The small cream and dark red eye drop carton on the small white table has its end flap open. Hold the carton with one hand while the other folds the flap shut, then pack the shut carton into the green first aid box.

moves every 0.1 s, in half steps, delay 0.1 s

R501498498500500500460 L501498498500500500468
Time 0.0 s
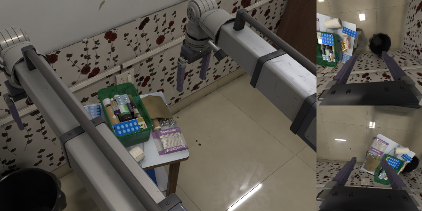C547 R531671429500600500421500438080e544608408 L427671389500600500421500438080e443608370

R502498501502496501460 L505498504502500501500
R505498507503490505460 L513498510506502502500
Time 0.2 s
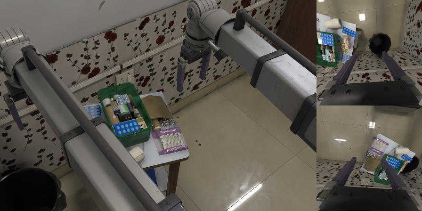C547 R531671429500600500421500438079e544608408 L427671389500600500421500438080e443608370

R510496513507484508460 L525496520511504506500
R516496518510476510460 L535496527515506510500
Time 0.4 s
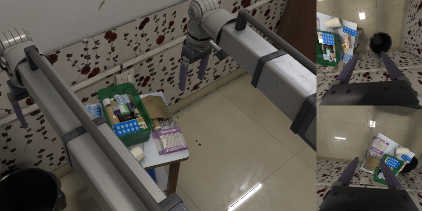C547 R532671431497600502425499434057e546608407 L429671391498600503421501439062e446608369

R517494521513472513460 L542494533517506511500
R517494521514470514460 L543492536520506510500
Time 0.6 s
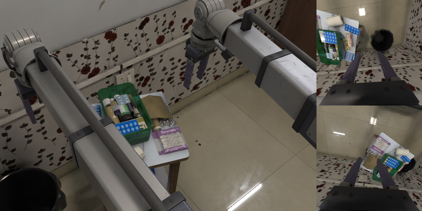C547 R534671433493600505432499427039e550608407 L433671395495599509419501441048e451608369

R517492524516470512461 L543490536520506510500
R517492524517470511500 L541490535519506512500
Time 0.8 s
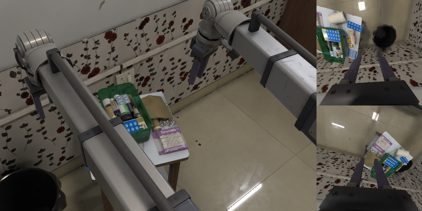C547 R535671434489599508437500422025e552608407 L436670397492599514418502442048e454608368

R517490524517472511500 L543488536519506512500
R517488521517472511500 L541486535519506512500
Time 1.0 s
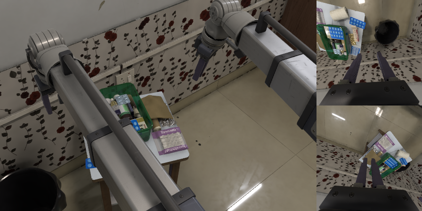C547 R537670437484598513446502416007e556608406 L440670401489597520417502444048e460608368

R517486521518470509500 L544484535519506512500
R518486522518470509500 L542482533519506512500
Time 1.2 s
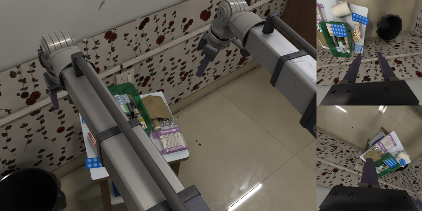C547 R538669439479596516454505411000e560608406 L444668405485595526416502446048e466608367

R518486522519472508500 L544480535519506512500
R518484522519474508500 L541480535519506512500
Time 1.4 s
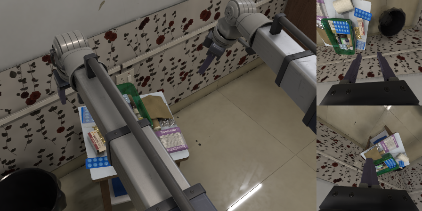C547 R541668442474594521465511407000e566608406 L450666409481592534415501448048e474608366

R514484518518476506500 L538480532514506511500
R510486516513480506500 L528484522511504509500
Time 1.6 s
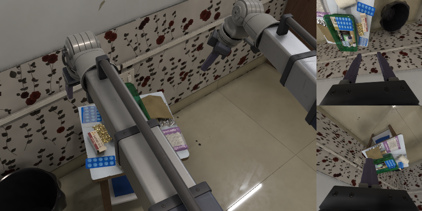C547 R542666444470592524473516405000e569608405 L454665412478589539413501450048e479608366

R505490509510488503500 L519488515508504506500
R505494504
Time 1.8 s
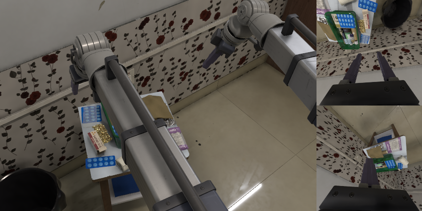C547 R543665445467591526477519404000e571608405 L456664414476588542413500451048e482608365

hold
R500498500500500500500
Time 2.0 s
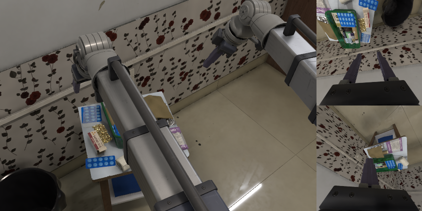C547 R543665445467591526478520405000e572608405 L456663414476587542413500451048e482608365

hold
hold
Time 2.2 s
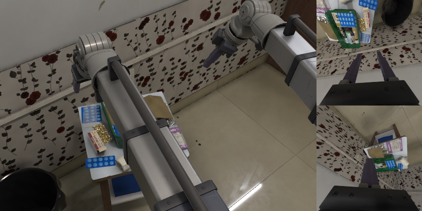C547 R543665445467591526478520405000e572608405 L456663414476587542413500452048e482608365

hold
hold
R500498497
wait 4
R500504500 L500504497
R500512500e500516500 L500514497e501516498
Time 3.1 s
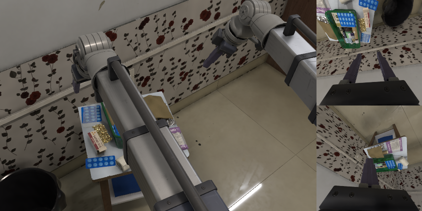C547 R543665445467591526478520404000e571609405 L456663414476588542413500451048e482609365

R500526500e500528500 L500526500e500528500
R501536498e500538500 L500536500e500538500
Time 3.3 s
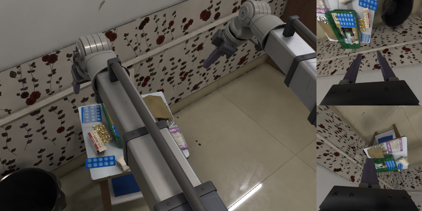C547 R543667445467591526478520405000e572611405 L456665414476588542413500451048e482611365

R500546497e499544502 L500546500e500544503
R500556497e496548505 L501556498e498548506
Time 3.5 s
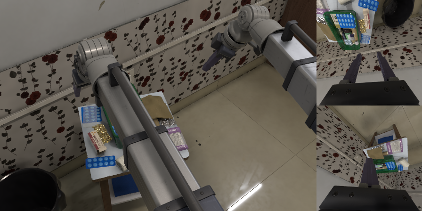C547 R543670445467591526478520405000e572613405 L456668414476588542413500451048e482613365

R498562499e494550508 L500562500e495550509
R500558500e496550505 L500558500e498550506
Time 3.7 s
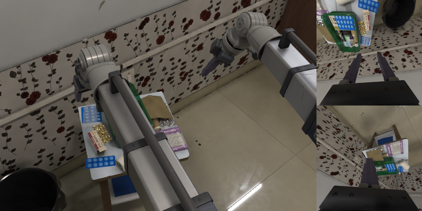C547 R543676445468591526478519404000e571621405 L456674414477588541413500451048e482621366

R500558500e498550503 L498558499e499550502
R501556498e502550501 L500554497e500550500
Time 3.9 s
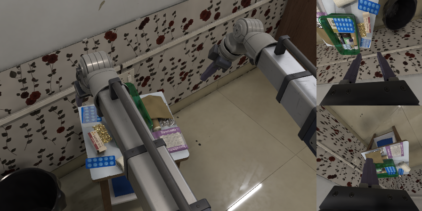C547 R543682445468591525478519404000e571626405 L456680414477588541413500451048e481626366

R500556500e500548500 L500554497e500548500
R500558500e499548502 L501558498e500548503
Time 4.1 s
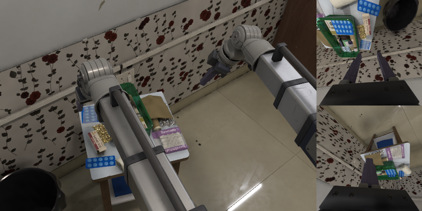C547 R543687445468591525478519404000e571631405 L456685414477588541413500451048e481631366

R500558500e499550502 L500558500e500550503
R501556498e500548500 L500556500e500548503
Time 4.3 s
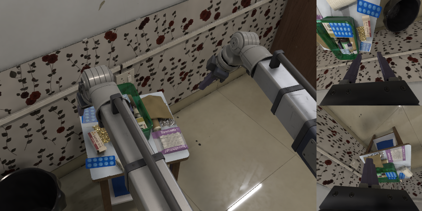C547 R543690445468591525478519404000e571633406 L456689414477588541413500451048e481633366

R501554498e501548498 L500554500e500548500
R501558498e500550500 L501556498e500550500
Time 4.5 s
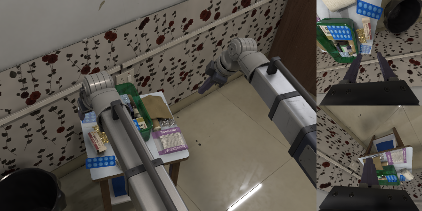C547 R543697445468591525478519404000e571641405 L456695414477588541413500451048e481641366

R498556499e499548502 L500554500e500548500
R498556499e499550502 L501556498e500550500
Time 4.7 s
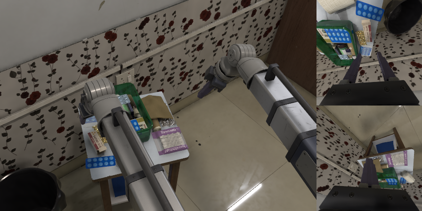C547 R543700445468591525478519404000e571643405 L456698414477588541413500451048e481643366

R500556500e499550502 L500556500e499550502
R500556500e500550503 L498556499e499550502
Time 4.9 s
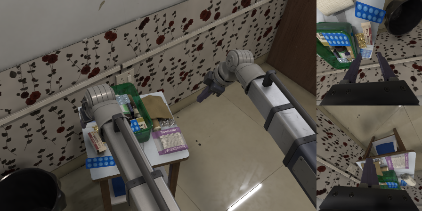C547 R543707445468591525478519404000e571651405 L456705414477588541413500451048e481651366

R500556500e500550503 L498556499e499550502
R500554500e500548500 L500552497e501548498
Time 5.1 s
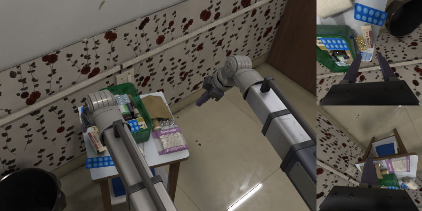C547 R543710445468591525478519404000e571653405 L456709414477588541413500451048e481653366

R501548498e504550498 L501548498e504550495
R501536498e507542495 L500536500e505542494
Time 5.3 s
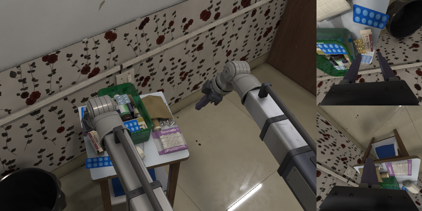C547 R543717445468591526478519404000e571661405 L456715414477588541413500451048e482661366

R501522498e505528497 L500522500e502528497
R498508499 L500508500
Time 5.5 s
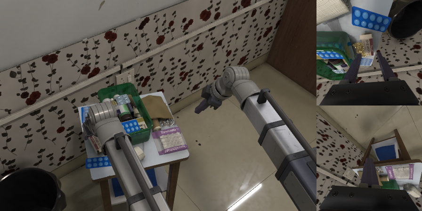C547 R543720445467591526478519404000e572663405 L456718414477588542413500451048e482663365

hold
hold
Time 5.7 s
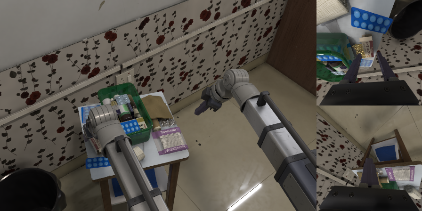C547 R543721445467591526478520404000e571664405 L456719414476587542413500451048e482664365

R500498500
hold
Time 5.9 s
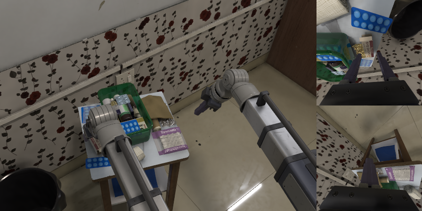C547 R543721445467591526478520404000e571664405 L456719414476588542413500451048e482664365

hold
L500504500497498498500
L501510498489498494500
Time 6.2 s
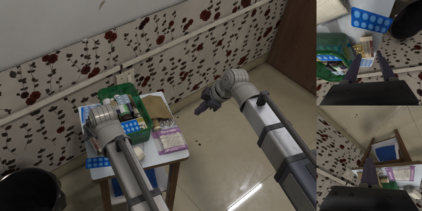C547 R543721445467591526478520404000e571664405 L456719414477588542413500451048e482664366

L500518497483498489500
L500520497477498487497
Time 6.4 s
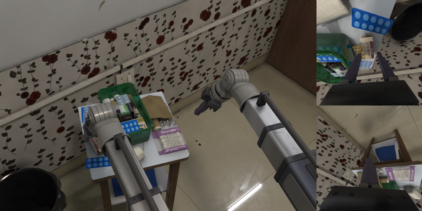C547 R543721445467591526478520405000e571664405 L456721414479591537413500451048e480664368

L500516497479498488500
L501512498483498492500
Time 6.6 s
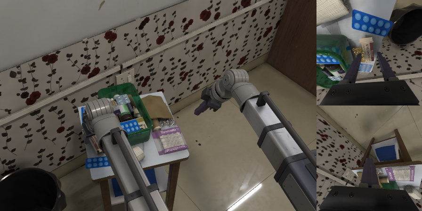C547 R543721445467591526478520405000e571664405 L456723414483594530413500450048e478664373

L500504497491498495500
L501500498497500498497
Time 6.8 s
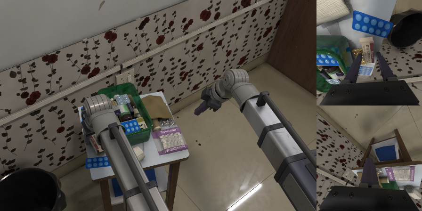C547 R543721445467591526478520405000e571664405 L456724414484595526414500449045e477664374

hold
L501498498500500500497
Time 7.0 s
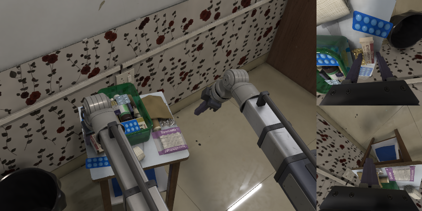C547 R543721445467591526478520405000e571664405 L456724414485595526414500450042e477664375

hold
L498498499500500500497
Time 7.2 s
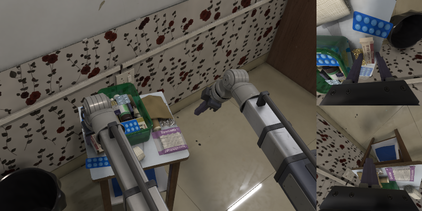C547 R543721445467591526478520405000e571664405 L456724414485595526414500449039e477664375

hold
L500498500500500500497
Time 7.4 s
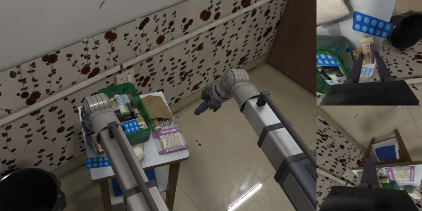C547 R543721445467591526478520405000e571664405 L456724414485595526414500449036e477664375

hold
L500498500500500500497
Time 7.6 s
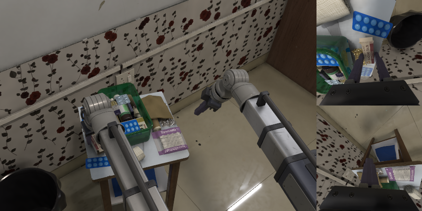C547 R543721445467591526478520405000e571664405 L456724414485595526414500449033e477664375

hold
L500498500500500500497
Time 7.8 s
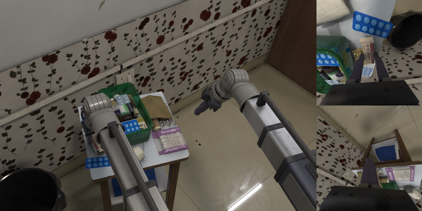C547 R543721445467591526478520405000e571664405 L456724414485595526414500449030e477664375

hold
L501498498500500500497
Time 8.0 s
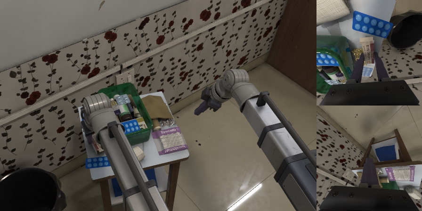C547 R543721445467591526478520405000e571664405 L456724414485595526414500449028e477664375

hold
L501498498500500500497
hold
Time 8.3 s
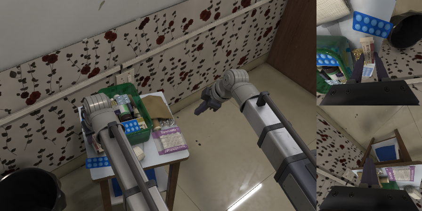C547 R543721445467591526478520405000e571664405 L456724414485595526414500449028e477664375

hold
R500496500 L498496499500500500497
R500488500e502490501 L498488499e498490499
R501474498e502478501 L498474499e498478499
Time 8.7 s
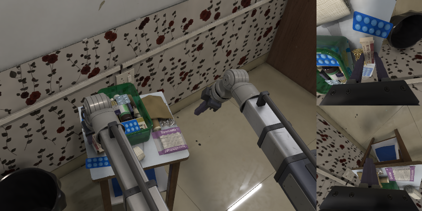C547 R543721445467591526478520405000e571664405 L456724414485595526414500449028e477664375

R501458498e501462498 L500458500e500462500
R501444498e504454498 L500444500e502454497
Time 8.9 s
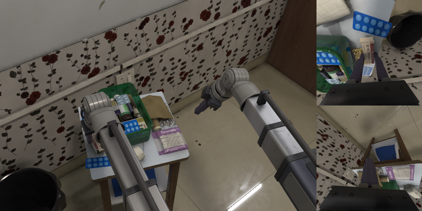C547 R543718445467591526478520404000e572660405 L456721414485595526414500449028e477660375

R500434500e507450495 L500434500e503450492
R500434500e507450495 L501434498e503450492
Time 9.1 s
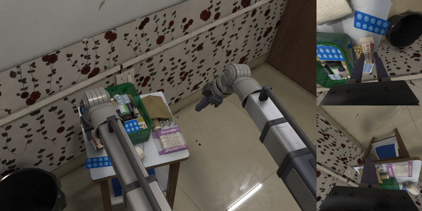C547 R543713445466590527478520405000e572655404 L456716414484595526414500449028e477655375

R498438499e502452497 L501436498e502452494
R498440499e501452498 L500438500e501452498
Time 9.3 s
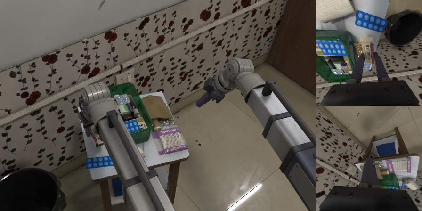C547 R543709445466590527477520405000e572652404 L456712414484595527414500449028e477652374

R498438499e501452498 L500436500e501452498
R500438500e503452500 L500438500e501452498
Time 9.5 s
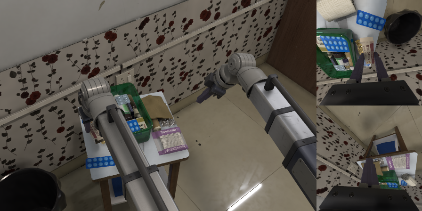C547 R543703445466590527477520405000e572645404 L456706414484595527414500449028e477645374

R501440498e502450501 L500438500e500450500
R501446498e499452502 L500444500e499452502
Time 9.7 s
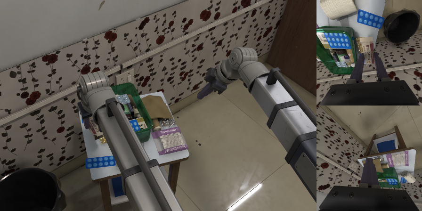C547 R543698445465590527477520405000e572640404 L456701414484595527414500449028e477640374

R500456500e495454506 L500454500e496454505
R500472500e496472505 L500472497e498472503
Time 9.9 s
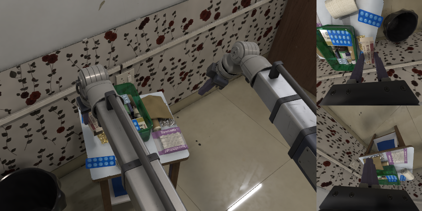C547 R543693445466590527478520405000e572635405 L456696414484595526414500449028e477635375

hold
hold
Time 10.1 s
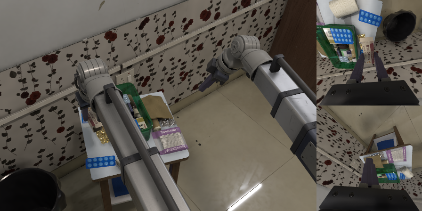C547 R543691445467591526478520405000e572634405 L456694414485595525414500449028e477634375

L500500500
L500498500
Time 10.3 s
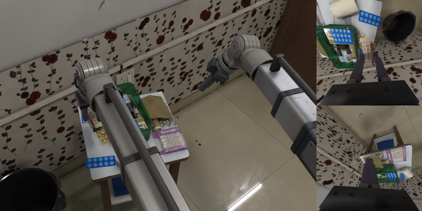C547 R543691445467591526478520405000e572634405 L456694413485595525414500449028e477634375

hold
R492496497500500503500 L500498500501498498500
R476494489499498507500 L500500500499494494500
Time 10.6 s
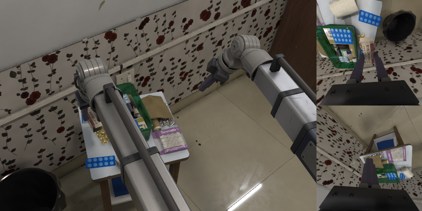C547 R543691445467591526478520405000e572634405 L456694414485595525414500449028e477634375

R452488477499498512500 L500504500497486488500
R423482465498496519500 L498506499492480481500
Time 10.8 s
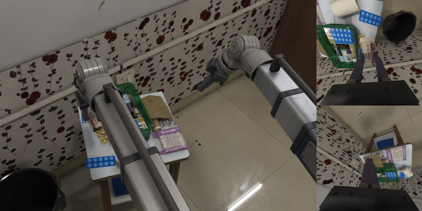C547 R540690444464590526478519404000e570634404 L456694414486596525415502447028e475634376

R404476457499496524500 L498506499490474477500
R395470453498496529500 L500506500490472474500
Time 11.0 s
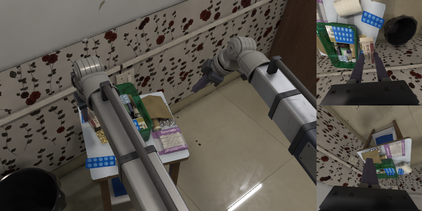C547 R535689441460588525478517404000e568634402 L456695414490597522418505443028e474634377

R395468453498496529500 L500504500490470474500
R395464453498496529500 L500502500489470476500
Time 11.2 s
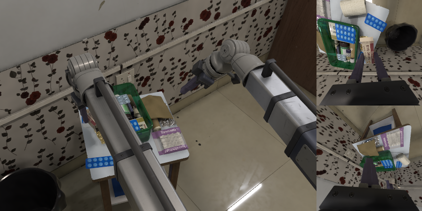C547 R522686436450583524477514404000e562634397 L456696414498598518427510433028e468634381

R396462454498496529500 L500500500486470476500
R399460454498496529500 L500498500486472476500
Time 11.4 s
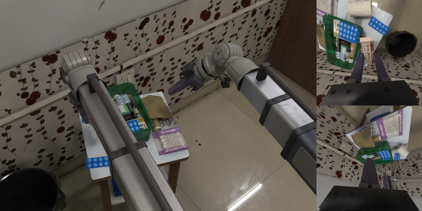C547 R511683431442578522477511403000e558634394 L456696414504599514435513425028e465634384

R397458452498494529500 L500496500485472478500
R401456455499496527500 L500494500483472479500
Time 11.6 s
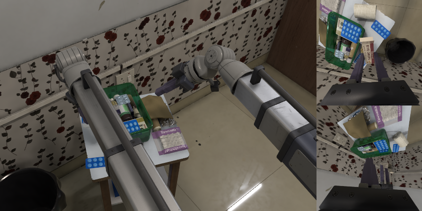C547 R504680428436574521478509403000e556634392 L456696414510599510442514420028e462634386

R401454455499496527500 L500492500482472478500
R401452455499496527500 L500490500482472478500
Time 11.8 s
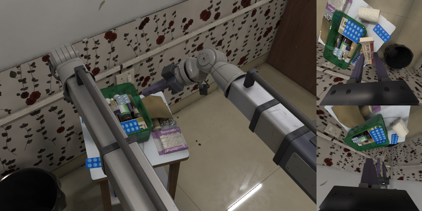C547 R491676422428566520479506402000e549634388 L456696414518598505453513413028e457634390

R402452456499496527500 L500488500480472480500
R404458460498496522500 L500486500479472481500
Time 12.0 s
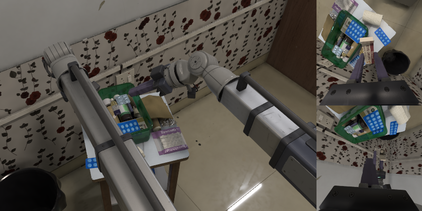C547 R482672418422560518480503402000e544634385 L456695414525597501462510408028e453634393

R405472469498496516500 L500486500480472484500
R416496484496498502500 L500486500483478486500
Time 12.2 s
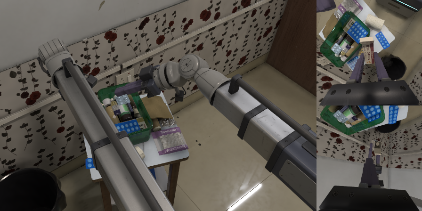C547 R472668414418554517481501402000e537634384 L456694414531595497472506404028e449634395

R428516497496498492500 L501488498487484490500
R448530505496500482500
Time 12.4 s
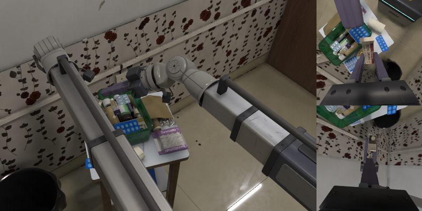C547 R464668413418555516481500402000e530634385 L456693414535593494479501402028e447634397

R469532504498500480500
R494532501496500482500
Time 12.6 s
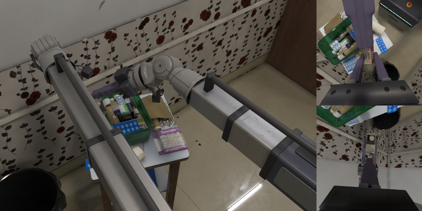C547 R459672414421560515481500402000e524634386 L456692414537593493481500402028e446634397

R517526495495500483500
R533522493497500485500
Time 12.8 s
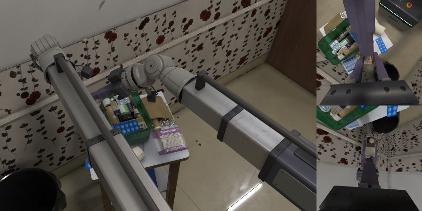C547 R458674414424564514481500402000e523634386 L456692414537593493481500402028e446634397

R540520491498500486500
R537522491497500485500
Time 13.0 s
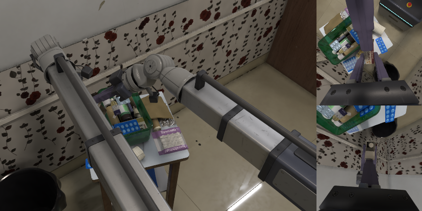C547 R461677413428568514481500402000e524634386 L456692414536593493481500402028e447634397

R531524494496500482500
R518526496496500482500
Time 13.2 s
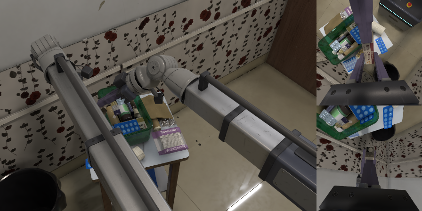C547 R465679412431571513481500402000e525634386 L456692414537593493481500402028e447634397

R507524498496500482500
R498518499497500485500
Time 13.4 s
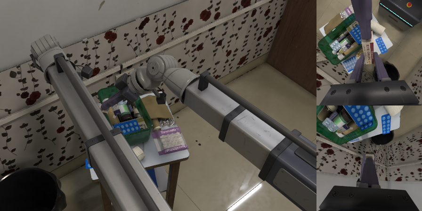C547 R467682412437576512481500402000e523634386 L456692414536593493481500402028e447634397

R498514499499500489500
R497508500501500493500
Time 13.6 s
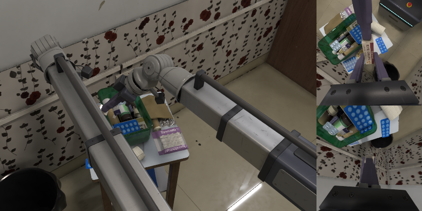C547 R467684412440579511481500402000e522634387 L456692414536593493481500402028e447634397

R497504500
hold
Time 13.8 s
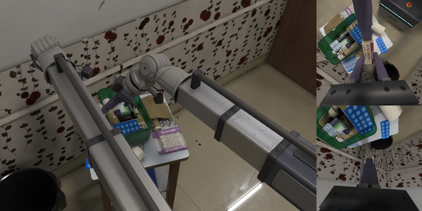C547 R467685412442581511481500402000e521634387 L456692414536593493481500402028e447634397

R498498499500500500500
hold
hold
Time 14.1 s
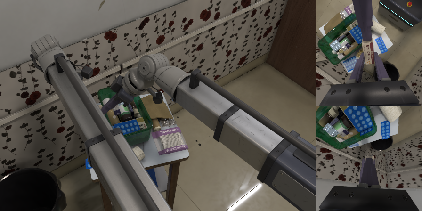C547 R467685412443581511481500402000e520634387 L456692414536593493481500402028e447634397

R512492497501500506500
R531486496501500508500 L504496501
R564488499502500507500 L510502503501498506500
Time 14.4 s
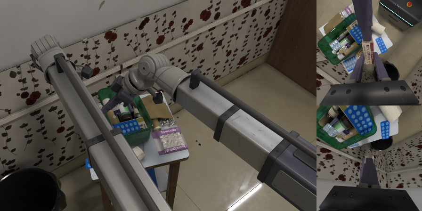C547 R468684412441580511481500402000e524634386 L456692414536593493481500402028e447634397

R592496503504500501500 L521508506499494514500
R609504507505502494500 L538514510499490524500
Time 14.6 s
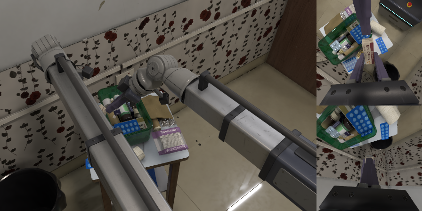C547 R475684412440579512481500402000e531634385 L457693415534594493482500402028e450634397

R614510511504502488500 L549516513500486533500
R613514512504502485500 L553514514502486537500
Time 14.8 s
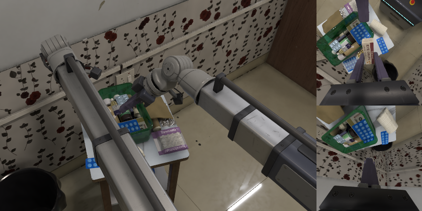C547 R486684413442580514480503402000e540634384 L461695416526596494486497401028e460634398

R614514513504502485500 L553510514500486538500
R614514511504502485500 L553506514502486537500
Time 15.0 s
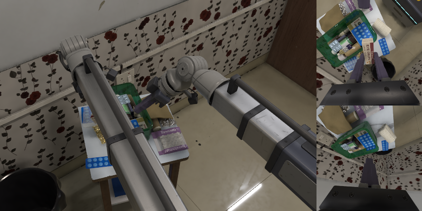C547 R497686414446583515480505402000e547634384 L466696417514599495491496400028e471634398

R614512511504502485500 L552500515503484538500
R614512511504504485500 L553494516506484538500
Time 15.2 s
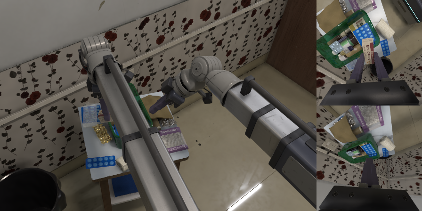C547 R508687415449585516480507402000e555634384 L471697419501600496497496400028e483634398

R608510511504504485500 L552490515504486537500
R591508511503502487500 L543488511505488529500
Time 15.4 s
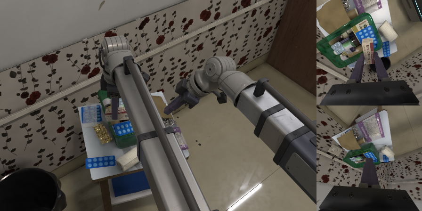C547 R519688416454587518479509403000e562634383 L477696420489599497503497400028e494634398

R568506508503502490500 L532490508503492522500
R538502504 L518492504503496512500
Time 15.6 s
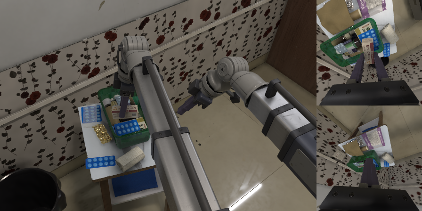C547 R528690418457588519479511403000e566634383 L480695421479598498507499400028e501634399

R516500500
hold
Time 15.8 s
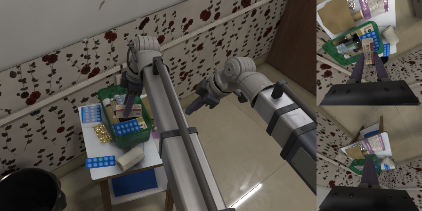C547 R531690418459589520478512403000e567634383 L482695422475597498508500400028e504634399

hold
hold
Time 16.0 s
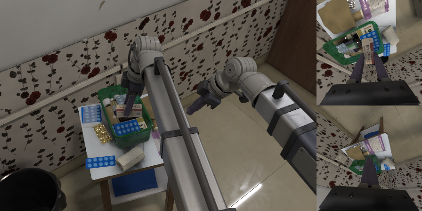C547 R531690418459589520478512403000e567634383 L482695422475597498508500400028e504634399

R498502499 L500502500
R498516499e499518502 L500514500e499518502
R500534500e498534503 L500534500e499534502
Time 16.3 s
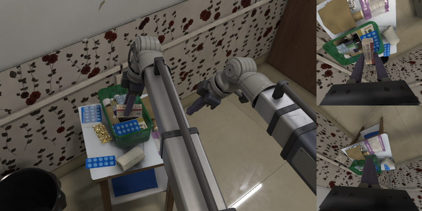C547 R531691418459589520478512403000e567635383 L482696422476597498508500400028e504635399

R500550500e496546505 L500550497e497546500
R500558500e495550506 L500558497e496550499
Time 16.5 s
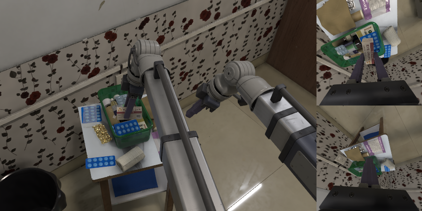C547 R531696418459589520478512403000e567640383 L482701422476597498508500400028e503640399

R498558499e493550505 L498558499e496550499
R500554500e498550503 L500554500e499550502
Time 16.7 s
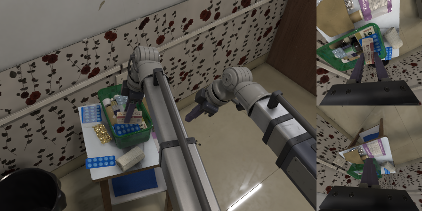C547 R531701418460589520479512403000e567645383 L482706422477597498508500400028e503645399

R501540498e504544498 L500542500e504544501
R501522498
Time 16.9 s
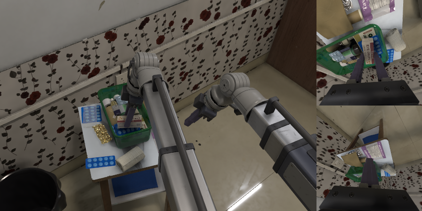C547 R531706418459589520478512403000e567650383 L482711422476597498508500400028e503650399

hold
hold
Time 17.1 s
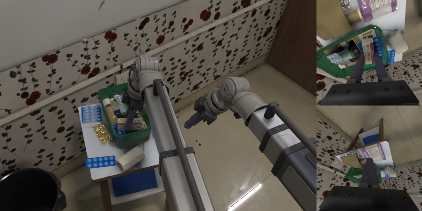C547 R531706418459589520478512403000e567651383 L482711422475597498508500400028e504651399

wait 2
L500498500500498500513
hold
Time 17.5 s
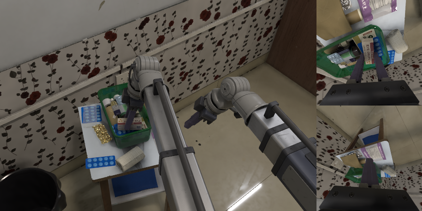C547 R531706418459589520478512403000e567651383 L482711422476597498508500400028e504651399

L500498500500500500500
hold
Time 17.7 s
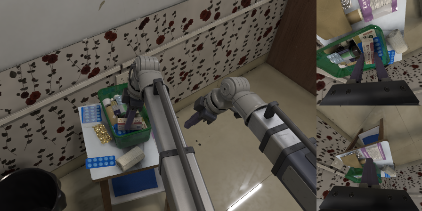C547 R531707418459589520478512403000e567651383 L482712422475597498508500400028e504651399

hold
hold
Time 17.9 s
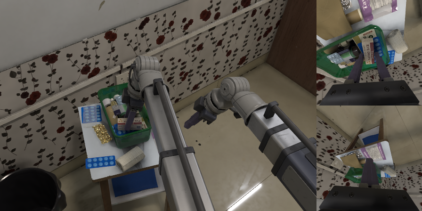C547 R531707418459589520478512403000e567651383 L482712422475597498508500400041e504651399

hold
hold
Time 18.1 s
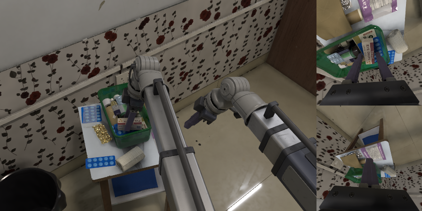C547 R531707418459589520478512403000e567651383 L482712422475597498508500400041e504651399

R500494500 L500494497
R500482500e500484503 L500482497e500484500
R500464500e500468503 L500464500e500468500
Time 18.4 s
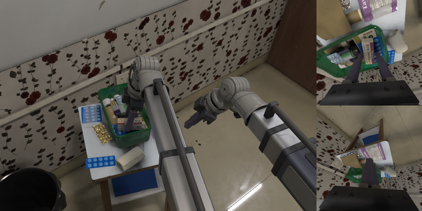C547 R531706418459589520478512403000e567650383 L482711422476597498508500400041e504650399

R498448499e503456500 L500448500e502456501
R498436499e505450497 L500436500e504450501
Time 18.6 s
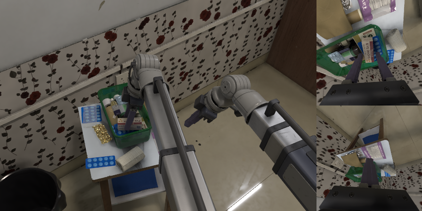C547 R531702418459589520478512403000e567645383 L482707422476597498508500400041e504645399

R500436500e507450498 L501436498e506450499
R501438498e506452499 L500436500e504452501
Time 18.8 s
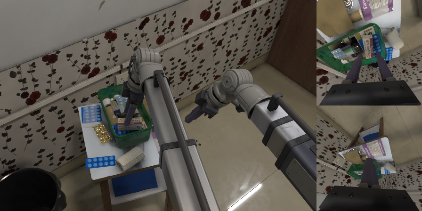C547 R531697418458588521478512403000e568640382 L482702422475597498508500400041e504640399

R501440498e503452500 L498436499e503452500
R498440499e500450500 L498438499e500450500
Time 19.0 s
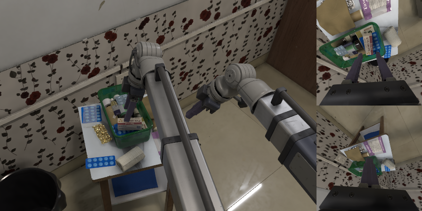C547 R531692418457588521478512403000e568635382 L482697422474597498508500400041e504635399

R498450499e493452505 L501446498e496452499
R498466499e492464507 L501464498e494464501
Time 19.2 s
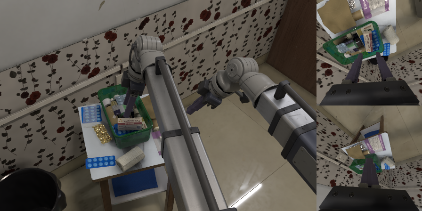C547 R531687418457588521478512403000e568630382 L482692422474597498508500400041e504630399

hold
hold
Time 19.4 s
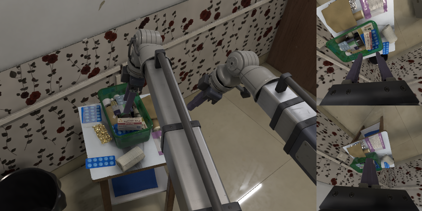C547 R531684418459589520478512403000e567628383 L482689422476597498508500400041e504628399

hold
hold
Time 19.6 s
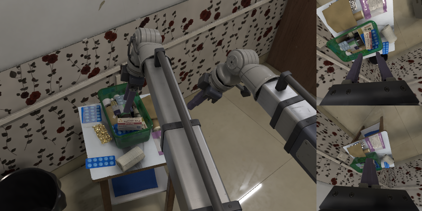C547 R531684418459589520478512403000e567628383 L482689422476597498508500400041e504628399

hold
hold
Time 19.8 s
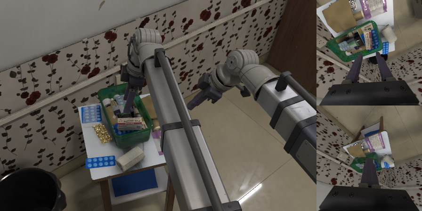C547 R531684418459589520478512403000e567628383 L482689422476597498508500400041e504628399

hold
hold
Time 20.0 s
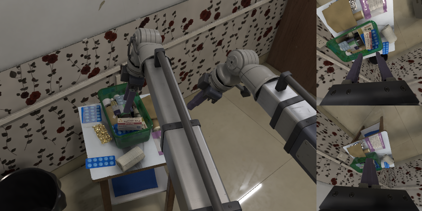C547 R531684418459589520478512403000e567628383 L482689422476597498508500400041e504628399

hold
hold
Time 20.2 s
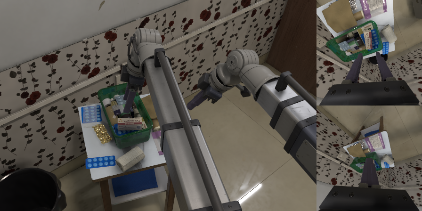C547 R531684418459589520478512403000e567628383 L482689422476597498508500400041e504628399

hold
hold
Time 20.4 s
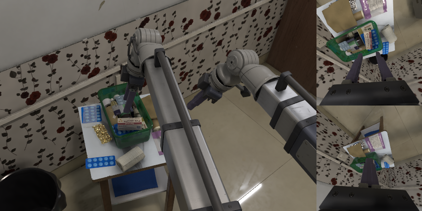C547 R531684418459589520478512403000e567628383 L482689422476597498508500400041e504628399

done
